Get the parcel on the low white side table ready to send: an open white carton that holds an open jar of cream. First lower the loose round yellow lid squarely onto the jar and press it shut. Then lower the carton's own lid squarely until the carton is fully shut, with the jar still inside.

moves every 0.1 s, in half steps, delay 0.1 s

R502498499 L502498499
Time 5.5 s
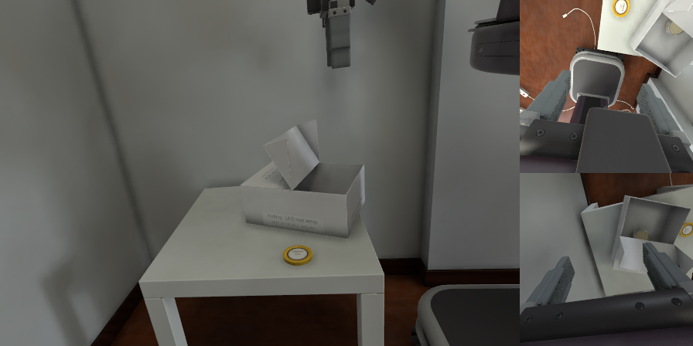C519 R559504489500600501486501401094e599405450 L534505391499600501514499599094e579408356

R495502488503490497500 L499498480
R486510470508474491500 L493498451
R476516452513458484500 L489500424
R467520441516446482500 L486498405
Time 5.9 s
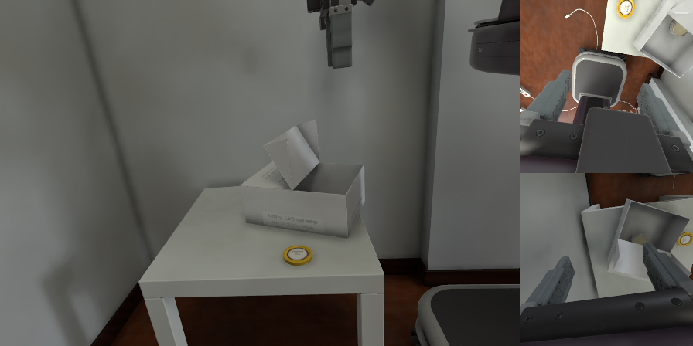C519 R557506485504600505499505400094e597405448 L533505385499600501514499599094e579407353

R466524437519440482500 L486498398
R466526437517438483500 L487498396
R466524437517436483500 L486498395
R465524436519436485500 L486498395
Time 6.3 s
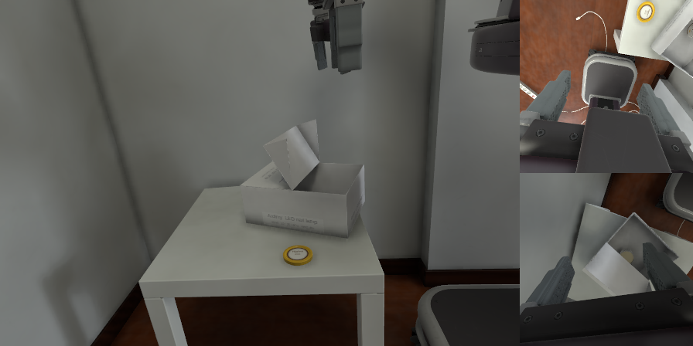C519 R549512471512597522545515412094e589407440 L530505363499600501514499599094e580404343

R465524436517438486500 L486498395
R467524434517438486500 L486498395
R465524436517436486500 L486498405
R465526436518438488500 L489498424
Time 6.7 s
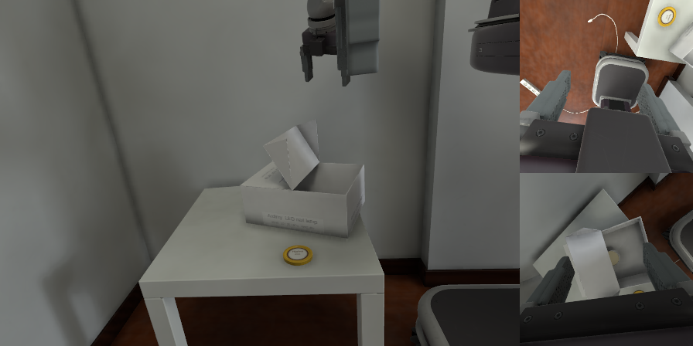C519 R542517456507591541582518446094e582411429 L527505340500600502514499599094e580403334

R464526434518438488500 L493498451
R462526432520436489500
R462528432519436492500 L500498497
R461530431519438492500
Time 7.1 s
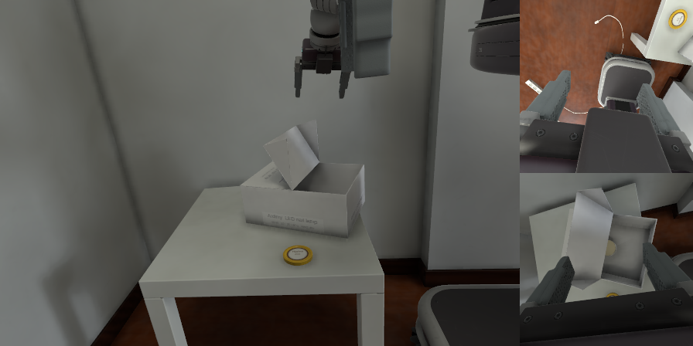C519 R532525439489582556599513500094e575418413 L526505332499600501514499599094e579403329

R458528431522438492500 L503498500500500500500
R459530428523436494500
R456532425523436497500
R452534423521438501500
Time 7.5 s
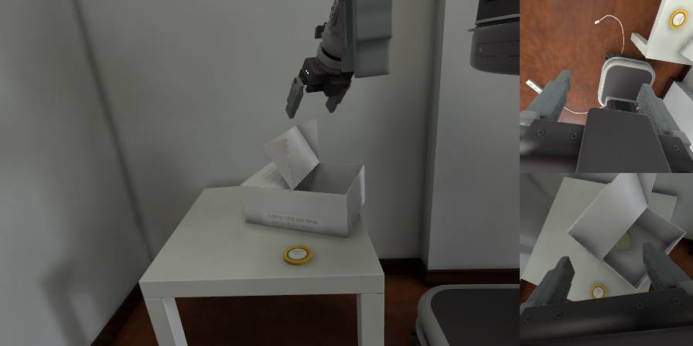C519 R523532423466573559588503547094e572428399 L526505332499600501514499599094e579403329

R449536423518442506500
R448540424513450510500
R451538437506466508500
R458534459
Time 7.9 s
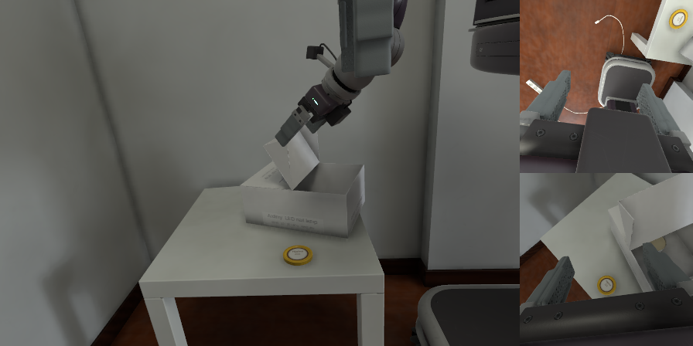C519 R514539408444565551567499574094e571437391 L526505332499600501514499599094e579403329

R473522480500496503500
hold
R498498501
hold
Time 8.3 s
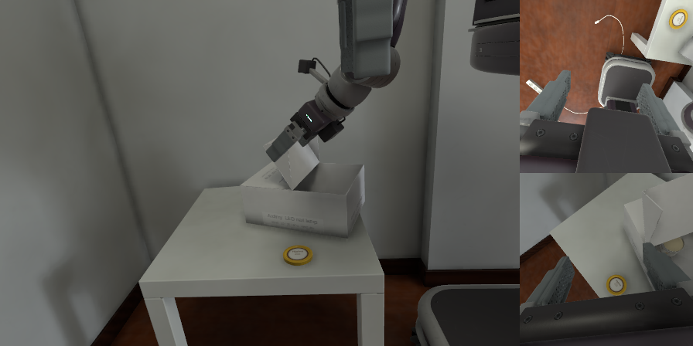C519 R509543403441564549564500577094e569444388 L526505332499600501514499599094e579403329

hold
hold
R503498503
R503496503 L501496502
hold
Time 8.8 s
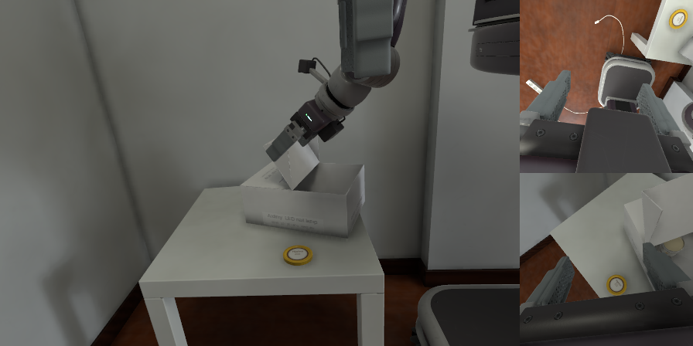C519 R509543403441564549564500577094e569444388 L526505332500600501514499599094e579403329

hold
R501498502
R501502502 L504502502
R501508502e497510500 L504508502e498510501
R501518502e497520500 L501518502e500522500
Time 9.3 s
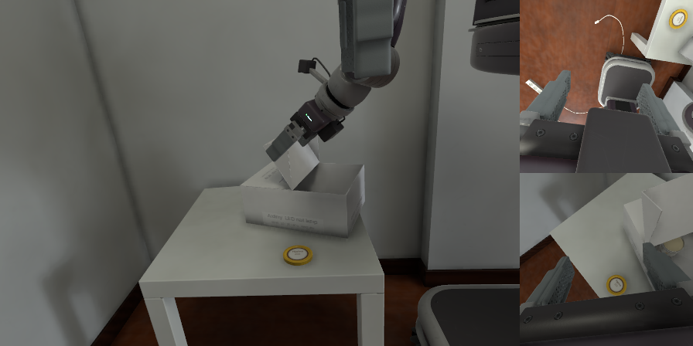C519 R509544404441564549564500577094e568444389 L526506332500600501514499599094e579404329

R501530502e500532500 L500528500e500534500
R501538502e500540500 L501538502e497540500
R501546502e497546500 L503546500e494542499
R501544502e497546500 L503544500e494540499
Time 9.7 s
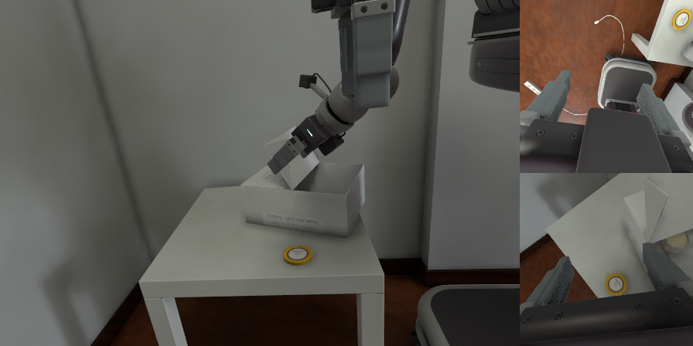C519 R509551404441564549564500577094e568450389 L526513332500600501514499599094e579410329

R503538500e500540500 L501538502e497538500
R503536500e500538500 L501536502e498538501
R501534502e500538500 L501534502e500538500
R501536502e498538501 L501536502e500540500
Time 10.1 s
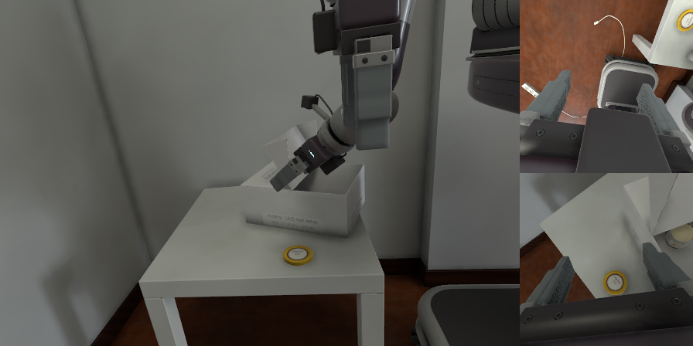C519 R509561404441564549564500577094e568459388 L526523332500600501514499599094e578418329

R501536502e500538500 L501536502e500540500
R501540502e500542500 L503538500e498540501
R501538502e500540500 L503538500e500538500
R503536500e500538500 L501536502e500538500
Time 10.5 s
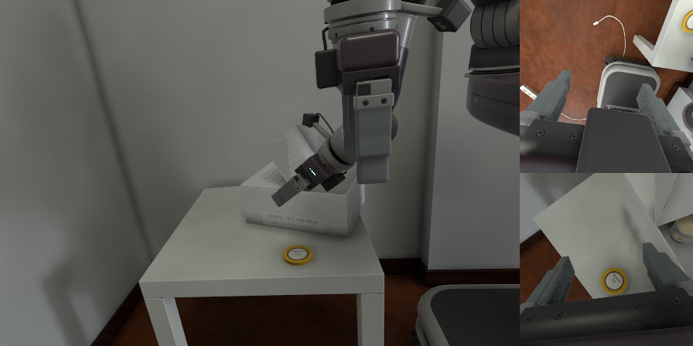C519 R509569404441564549564500577094e568468388 L526531332500600501514499599094e578427329

R502534499e500536500 L501534502e500538500
R500536500e500540500 L503536500e498538501
R501536502e500538500 L503536500e497538500
R501534502e500536500 L501534502e500538500
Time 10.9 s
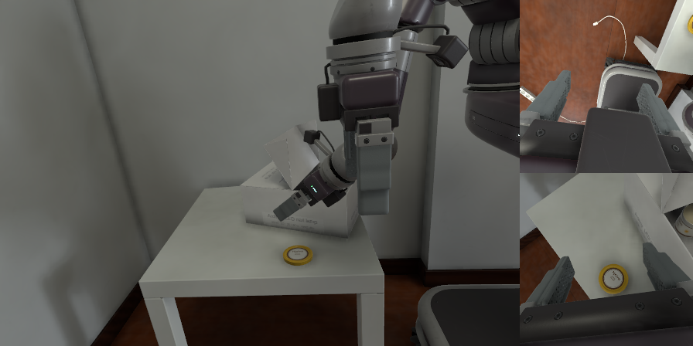C519 R509579404441564549564500577094e568479388 L526541332500600501514499599094e578437329

R501536502e500538500 L501534502e500540500
R503536500e500538500 L501536502e500540500
R503538500e500540500 L501538502e497540500
R500536500e500538500 L501536502e500538500
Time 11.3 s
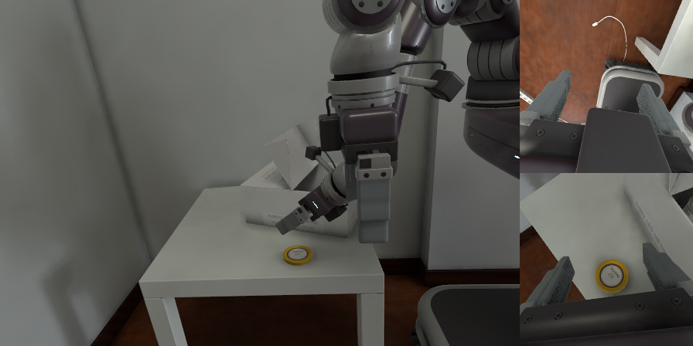C519 R509587404441564549564500577094e568487388 L526549332500600501514499599094e578446329

R500536500e498538501 L503536500e500538500
R501536502e500538500 L503536500e499538498
R501534502e500536500 L500534500e500538500
R501528502e501532502 L500528500e503536500
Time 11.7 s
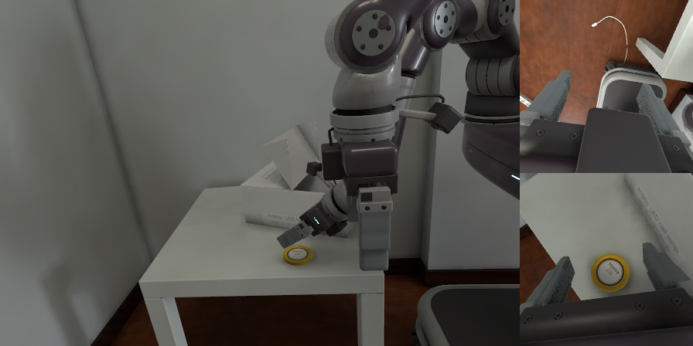C519 R509594404441564549564500577094e568493388 L526556332500600501514499599094e578452329

R503520500e504524502 L501518502e506530501
L501508502
R500502500
L503500500
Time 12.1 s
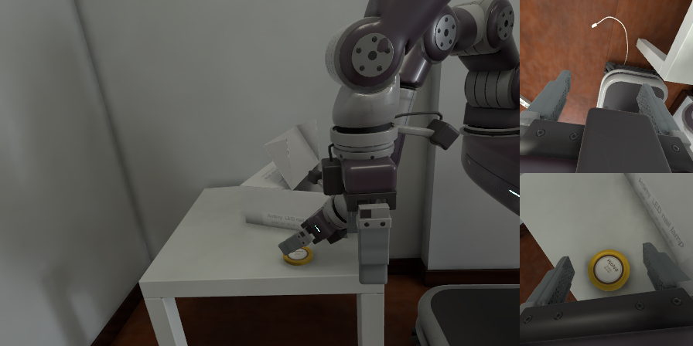C519 R509598404441564549564500577094e569498389 L526560332499600501514499599094e579458329

R501500502
hold
hold
R498510501
R494524502
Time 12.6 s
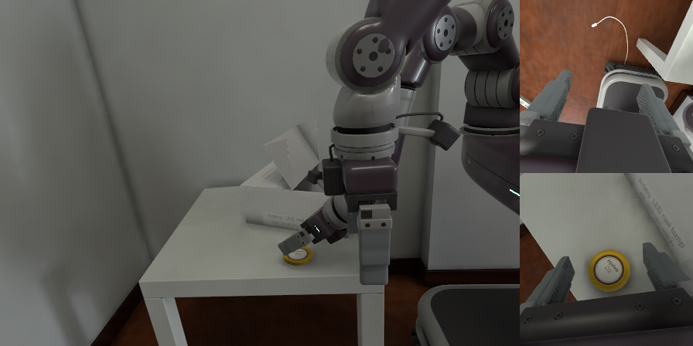C519 R509598404441564549564500577094e568498389 L526560332499600501514499599094e579458329

R494530502
R497528503
R501522502
R501520502
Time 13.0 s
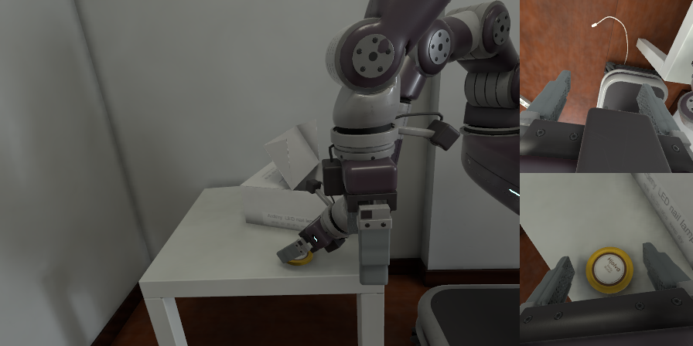C519 R507604404441564550564500576094e566504388 L526560332499600501514499599094e579458329

R500512500
R500504500
hold
R503498500500500500460
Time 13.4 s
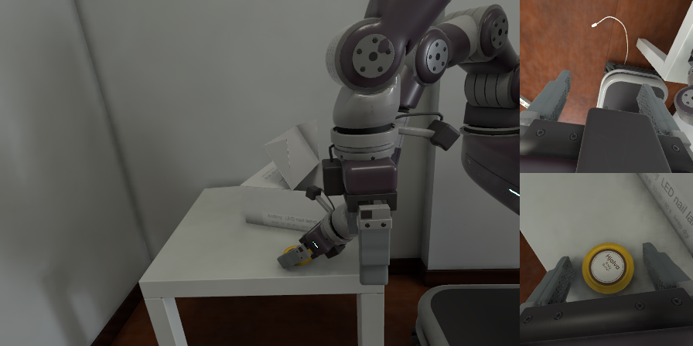C519 R507607404441564549564500577094e566506388 L526560332499600501514499599094e579458329

R503498500500500500460
R500498500500500500471
hold
R501490502
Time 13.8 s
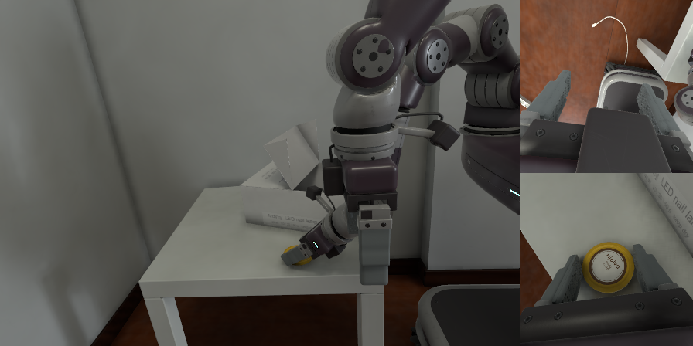C519 R508607404441564550564500577070e566506388 L526560332500600501514499599094e579458329

R501468502
R503442503
R508418509
R513404515500502500500
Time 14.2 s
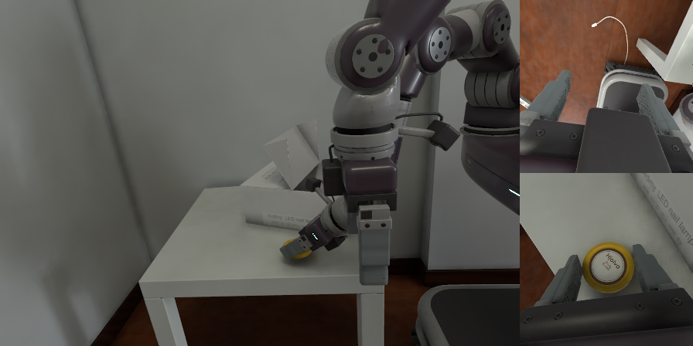C519 R508600404441564549564500577070e567500389 L526560332500600501514499599094e579458329

R518400522
R526404528
R537416542
R547434557
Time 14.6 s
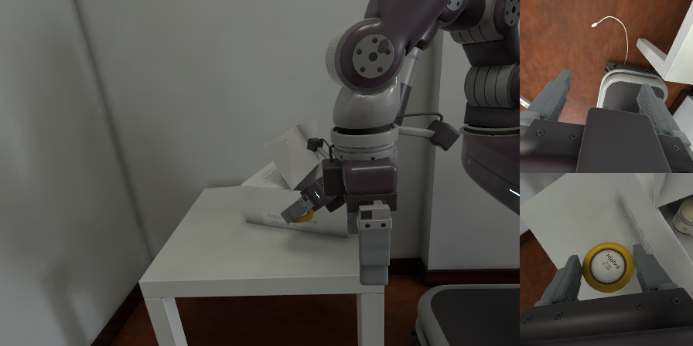C519 R511579408441564549564501577070e575482395 L526560332500600501514499599094e579458329

R559458568
R565478576
R568494579
R569504578
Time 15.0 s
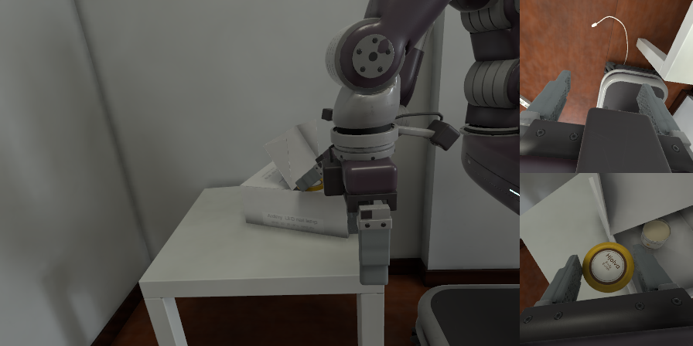C519 R524569425441564549564501577070e587469407 L526560332500600501514499599094e579458329

R569508578
R565510573
R553510558
R536508538
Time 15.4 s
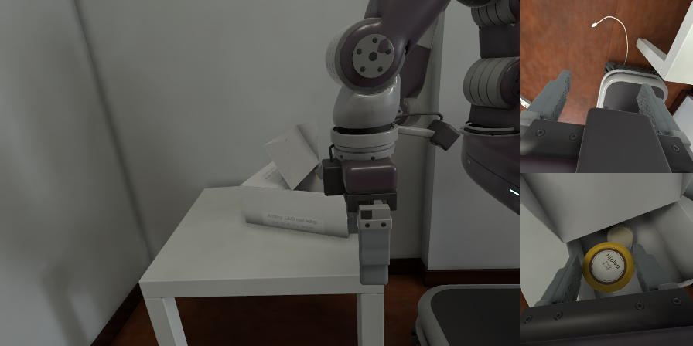C519 R538571441441564549564500577070e592468416 L526560332500600501514499599094e579458329

R518504519
R508502506499500498500
hold
R502498499
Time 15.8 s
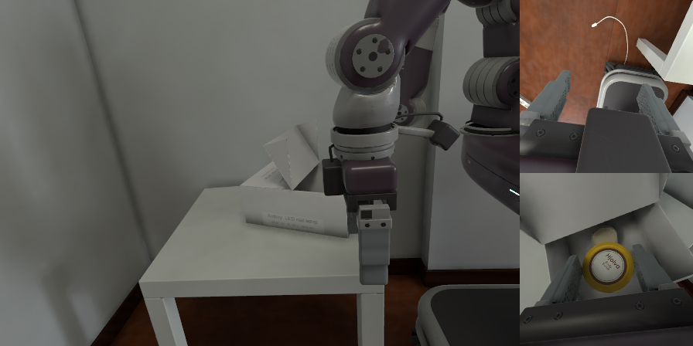C519 R541572445442565549564500576070e593468418 L526560332500600501514499599094e579458329

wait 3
R502498499
hold
hold
R485514510
R469532523
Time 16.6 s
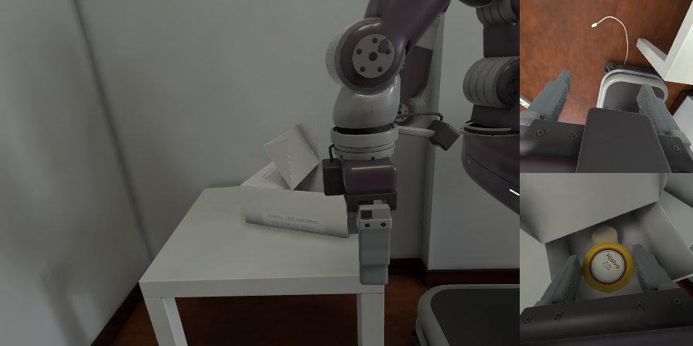C519 R541572444442565549564500577070e592469418 L526560332499600501514499599094e579458329

R460542530
R456546534501500502500
R453550534
R454550533
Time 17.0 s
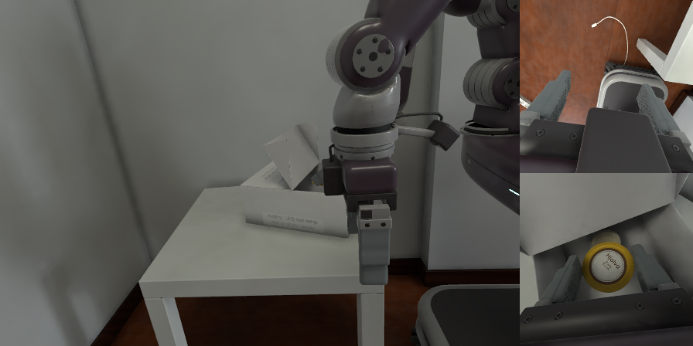C519 R533581450442565550565500576070e584477421 L526560332499600501514499599094e579458329

R462540529
R469530525
R477520519
R483514514
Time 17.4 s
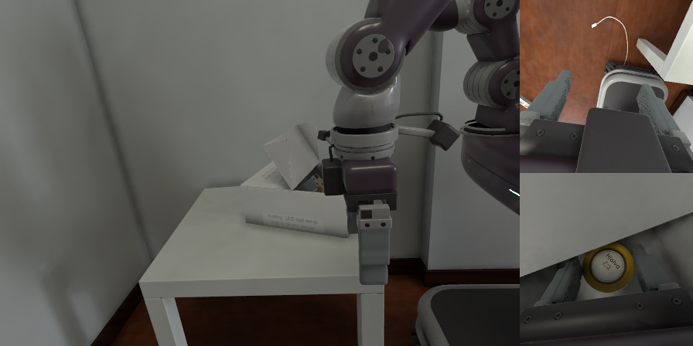C519 R524590457442564550565500576070e575487426 L526560332499600501514499599094e579458329

R492506509
hold
hold
hold
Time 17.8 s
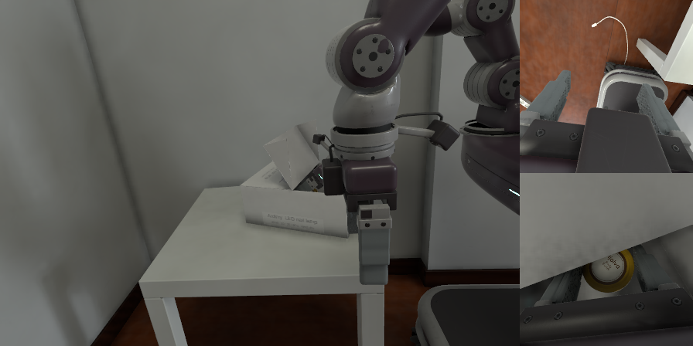C519 R521592459441564550565500576070e574489428 L526560332499600501514499599094e579458329

R500502500
R500504500
R500506500
R500506500
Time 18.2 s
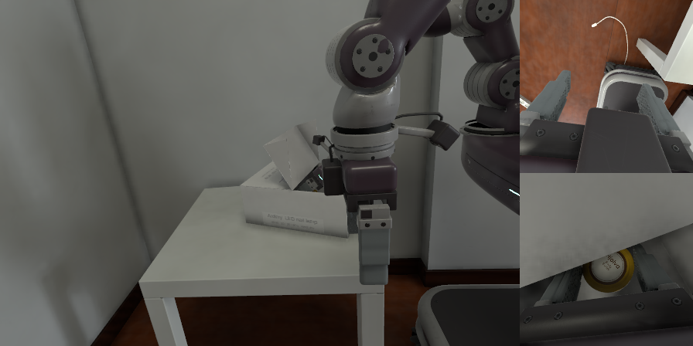C519 R521594459442564550565500576070e573490428 L526560332499600501514499599094e579458329

R500508500
R502512499
R502516499
R500518500
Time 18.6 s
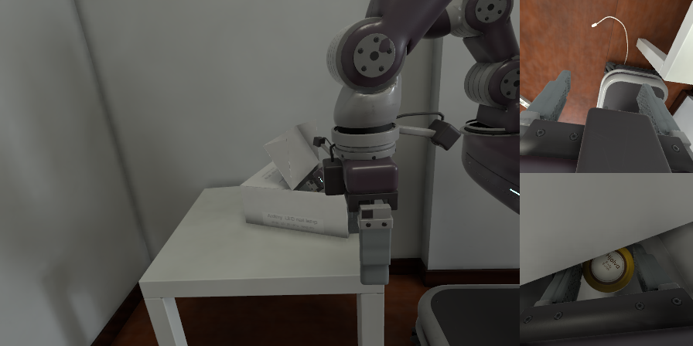C519 R521594459441563551565499576070e573491427 L526560332499600501514499599094e579458329

R500520500
R501518502
R503520500
R504522499
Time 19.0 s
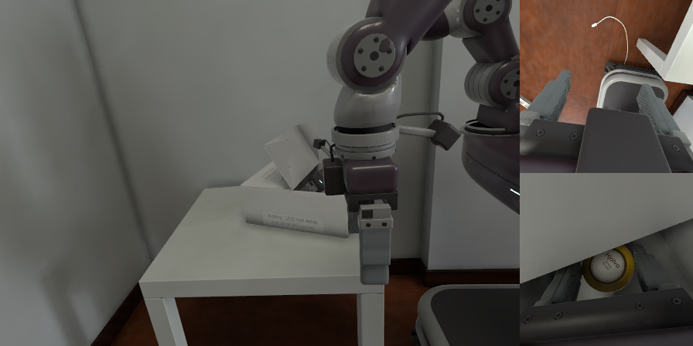C519 R521596459441563550565501576070e572492428 L526560332499600501514499599094e579458329

R503522497
hold
hold
hold
hold
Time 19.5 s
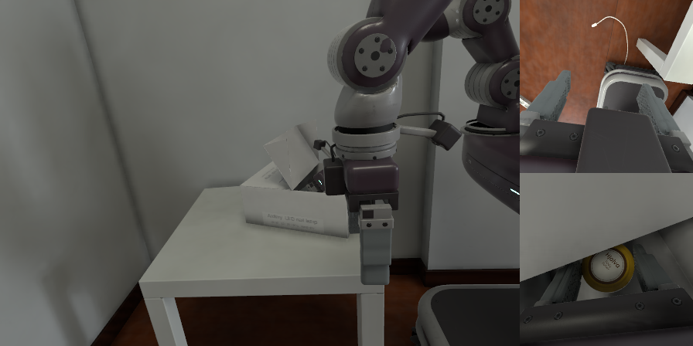C519 R521596459441562551565500576070e571493428 L526560332499600501514499599094e579458329

R504510499
R504500499495498497518
hold
R502498499
R502496499499500498500
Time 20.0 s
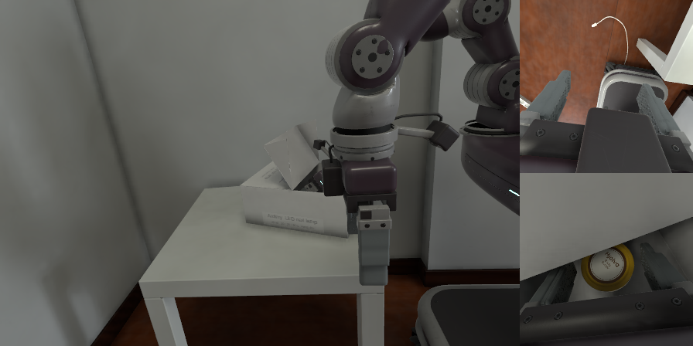C519 R521596459441564549564500577088e572492428 L526560332500600501514499599094e579458329

R503492497
R509476492
R522458482
R539444468
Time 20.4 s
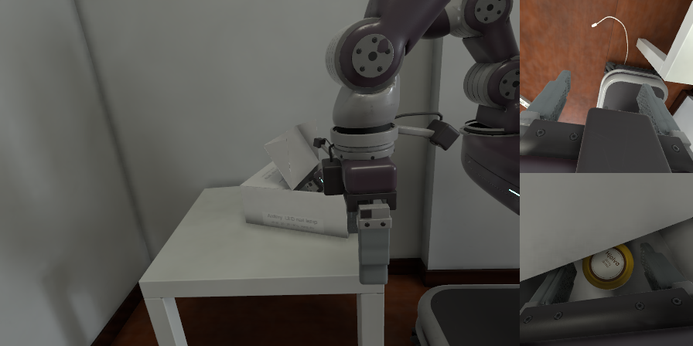C519 R522594458441564549564500577088e573490427 L526560332500600501514499599094e579458329

R551434458500502500460
R552424457499506498460
R547416466496512495460
R536408484491522492460
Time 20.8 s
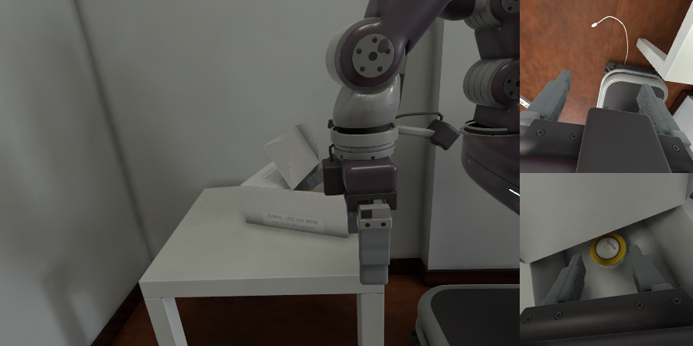C519 R532580450442565550565501576048e584476421 L526560332500600501514499599094e579458329

R522402498487530490464
R509402508485532489500
R500406513484534487500
R486410517484534487500
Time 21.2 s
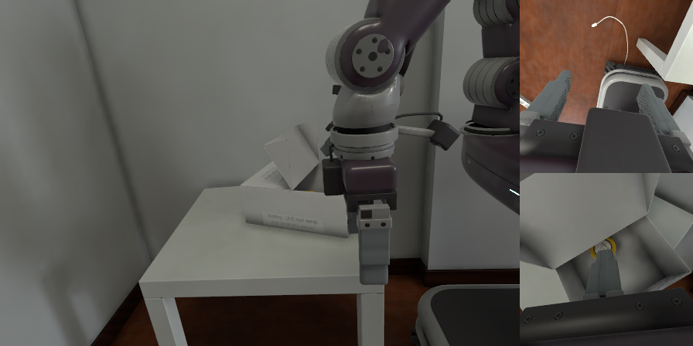C519 R537559448456572553578502562000e598458419 L526560332500600501514499599094e579458329

R475416520484534487500
R470434520487528490500
R468454518489520493500
R479474512495512497500
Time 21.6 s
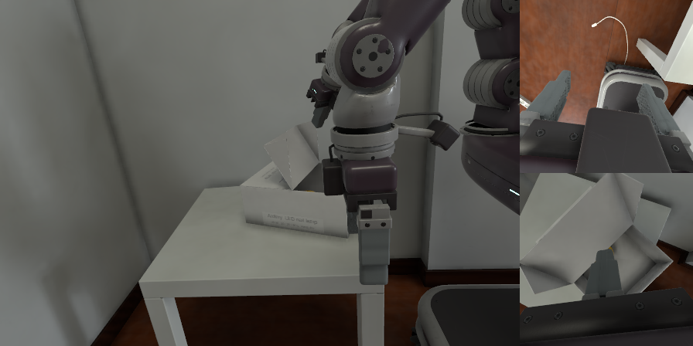C519 R532541452475581553591501542000e601452421 L526560332499600501514499599094e579458329

hold
hold
R503498500
hold
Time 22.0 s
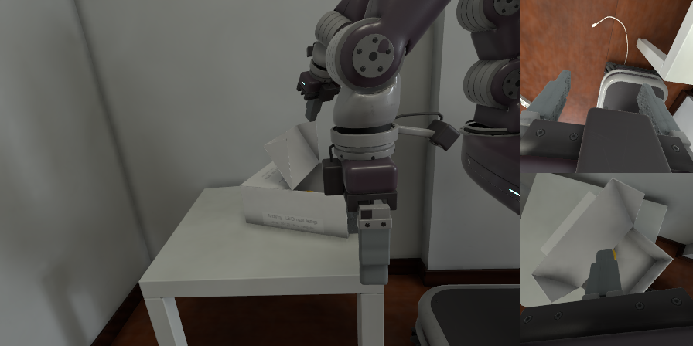C519 R529538454479583552593500537000e599452422 L526560332499600501514499599094e579458329

hold
R478502508
R453506518
R438510522
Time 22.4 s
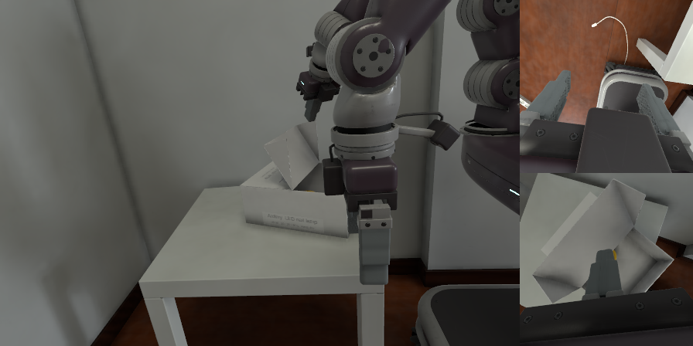C519 R526539455479583552593500537000e594454423 L526560332499600501514499599094e579458329

R434510523
R431510523
R432512525501498502500
R441520526
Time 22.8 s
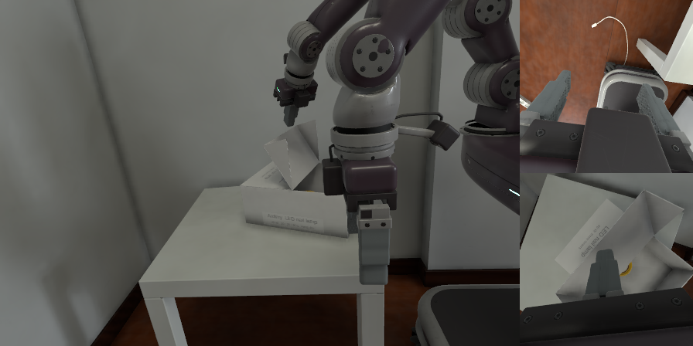C519 R513541459480583552593499537000e585459425 L526560332499600501514499599094e579458329

R453528528
R472536529
R486542527
R493542524
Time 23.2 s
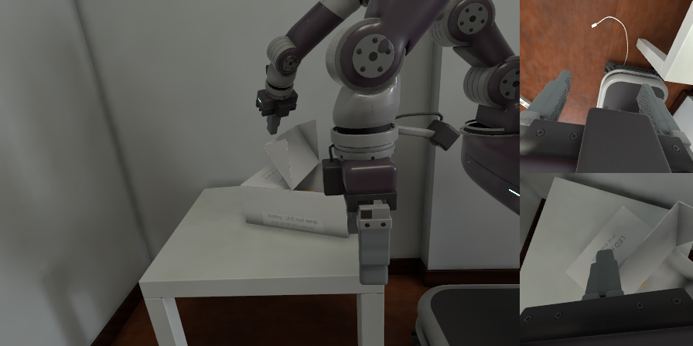C519 R502547465480583552593499538000e575467428 L526560332499600501514499599094e579458329

R497534518
R511510504
R528488490
R534476482
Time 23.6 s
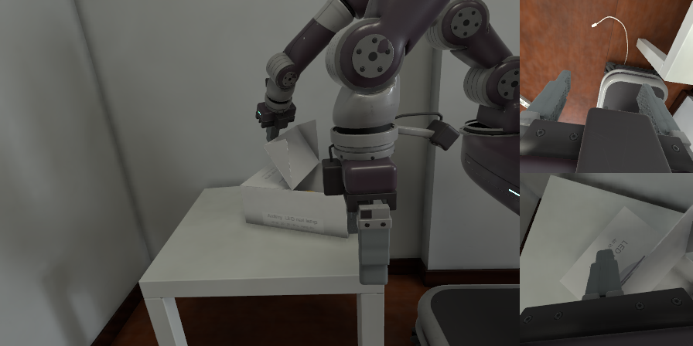C519 R503554468479583552593500538000e574468429 L526560332500600501514499599094e579458329

R536476481
R545476476500502500500
R557476471500504500500
R564484465503506500500
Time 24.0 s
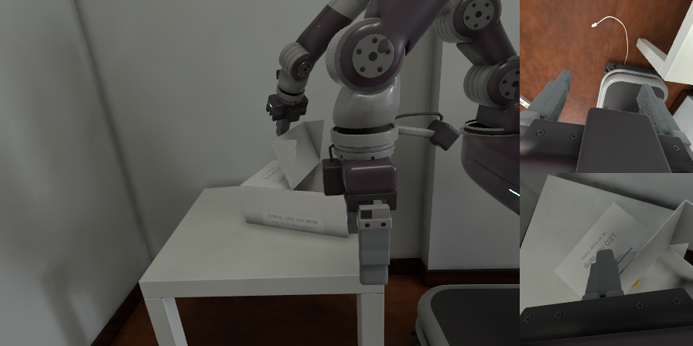C519 R510549464478582552593501538000e580463427 L526560332500600501514499599094e579458329

R568494462503508500500
R569510464504508499500
R567522465504508499500
R566530467503508500500
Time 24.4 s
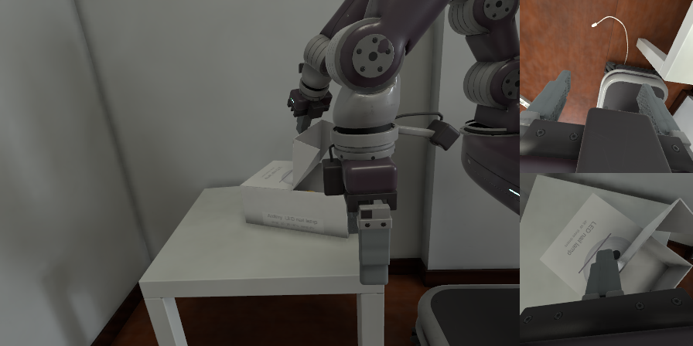C519 R525548456480581555594501533000e589457423 L526560332500600501514499599094e579458329

R564536468503508500500
R558544470504508499500
R552552472504508499500
R543554477504508502500
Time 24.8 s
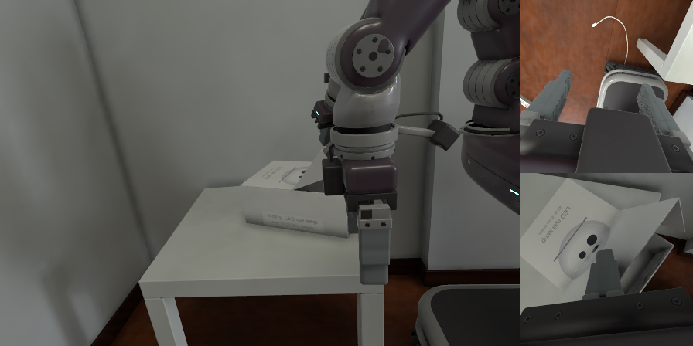C519 R538556450482579559596500528000e592457419 L526560332500600501514499599094e579458329

R534552482504508502500
R527546488503506500500
R519542492502504499500
R515538493
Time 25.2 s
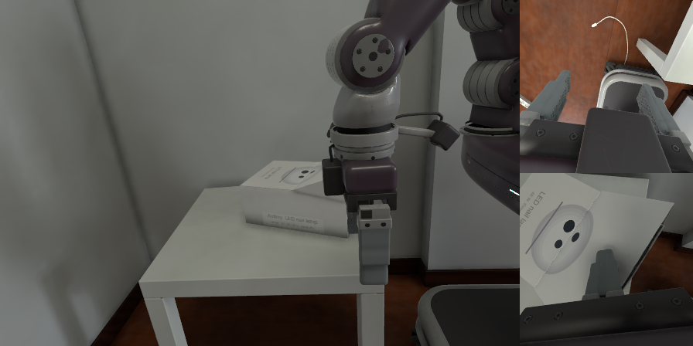C519 R546569446485577562597500523000e585464414 L526560332500600501514499599094e579458329

R511534494500502500500
R506520498
hold
hold
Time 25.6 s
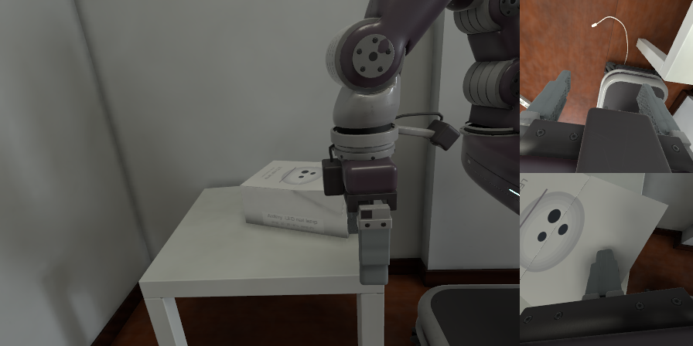C519 R548575445486577563598500521000e582467413 L526560332500600501514499599094e579458329

R502498499
hold
R500500500
R501502502
R503504500
hold
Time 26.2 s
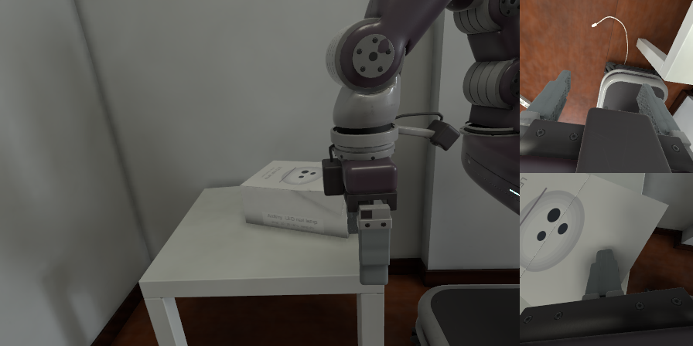C519 R548575445486577563598500521000e582467413 L526560332499600501514499599094e579458329

R502502499
R500502500
R500502500
R503502500
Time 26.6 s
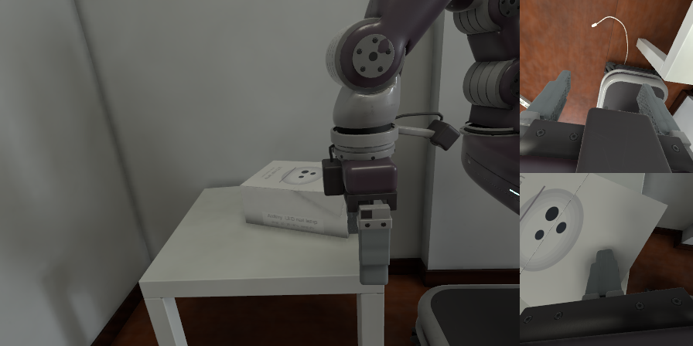C519 R548576444486577563598500521000e582468413 L526560332499600501514499599094e579458329

R503504500
hold
R500502500
R500502500
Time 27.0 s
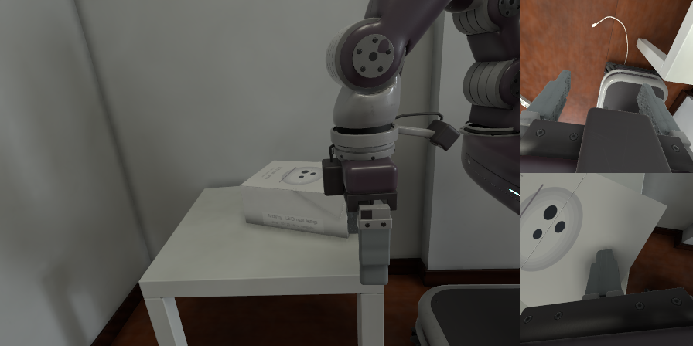C519 R548577444486577563598500521000e581469412 L526560332499600501514499599094e579458329

R502504499
R500498500
hold
hold
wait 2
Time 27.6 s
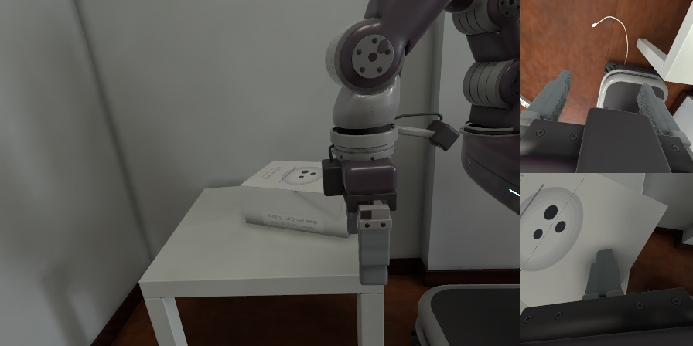C519 R548577444486577563598500521000e581469412 L526560332499600501514499599094e579458329

hold
R503480497
R503460495500500500540
R506446479500500500540
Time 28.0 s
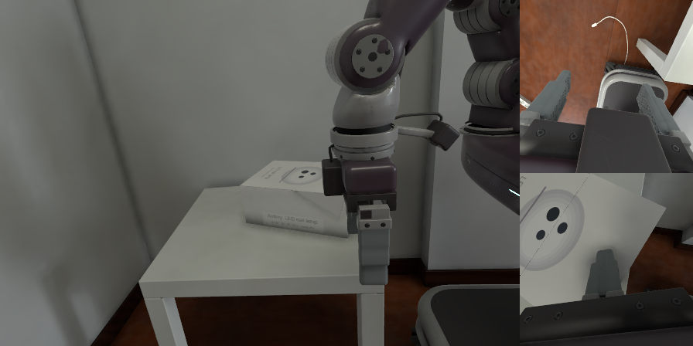C519 R548573444486577563598500521000e584466413 L526560332500600501514499599094e579458329

R509438464500500500540
R512438454500500500540
R510444453502500499540
R508456462502502499525
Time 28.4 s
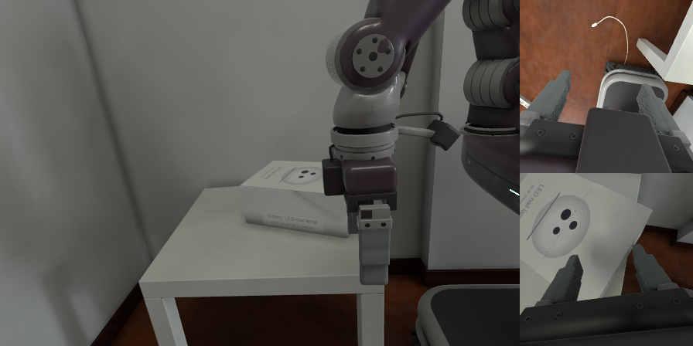C519 R550561436485577563598501522080e592459411 L526560332500600501514499599094e579458329

R507468474
R504484486499500498500
hold
hold
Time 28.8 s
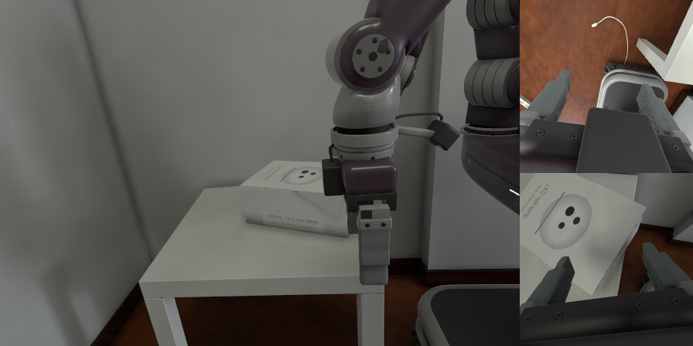C519 R551556431486577563598500522094e597456409 L526560332500600501514499599094e579458329

hold
hold
hold
hold
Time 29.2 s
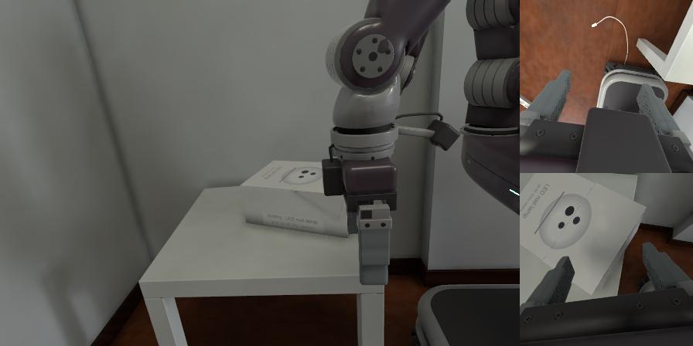C519 R551556431486577563598500522094e597456409 L526560332500600501514499599094e579458329

hold
hold
hold
hold
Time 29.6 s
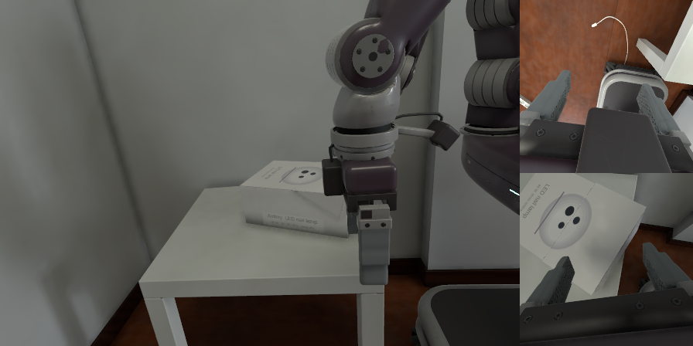C519 R551556431486577563598500522094e597456409 L526560332500600501514499599094e579458329

done
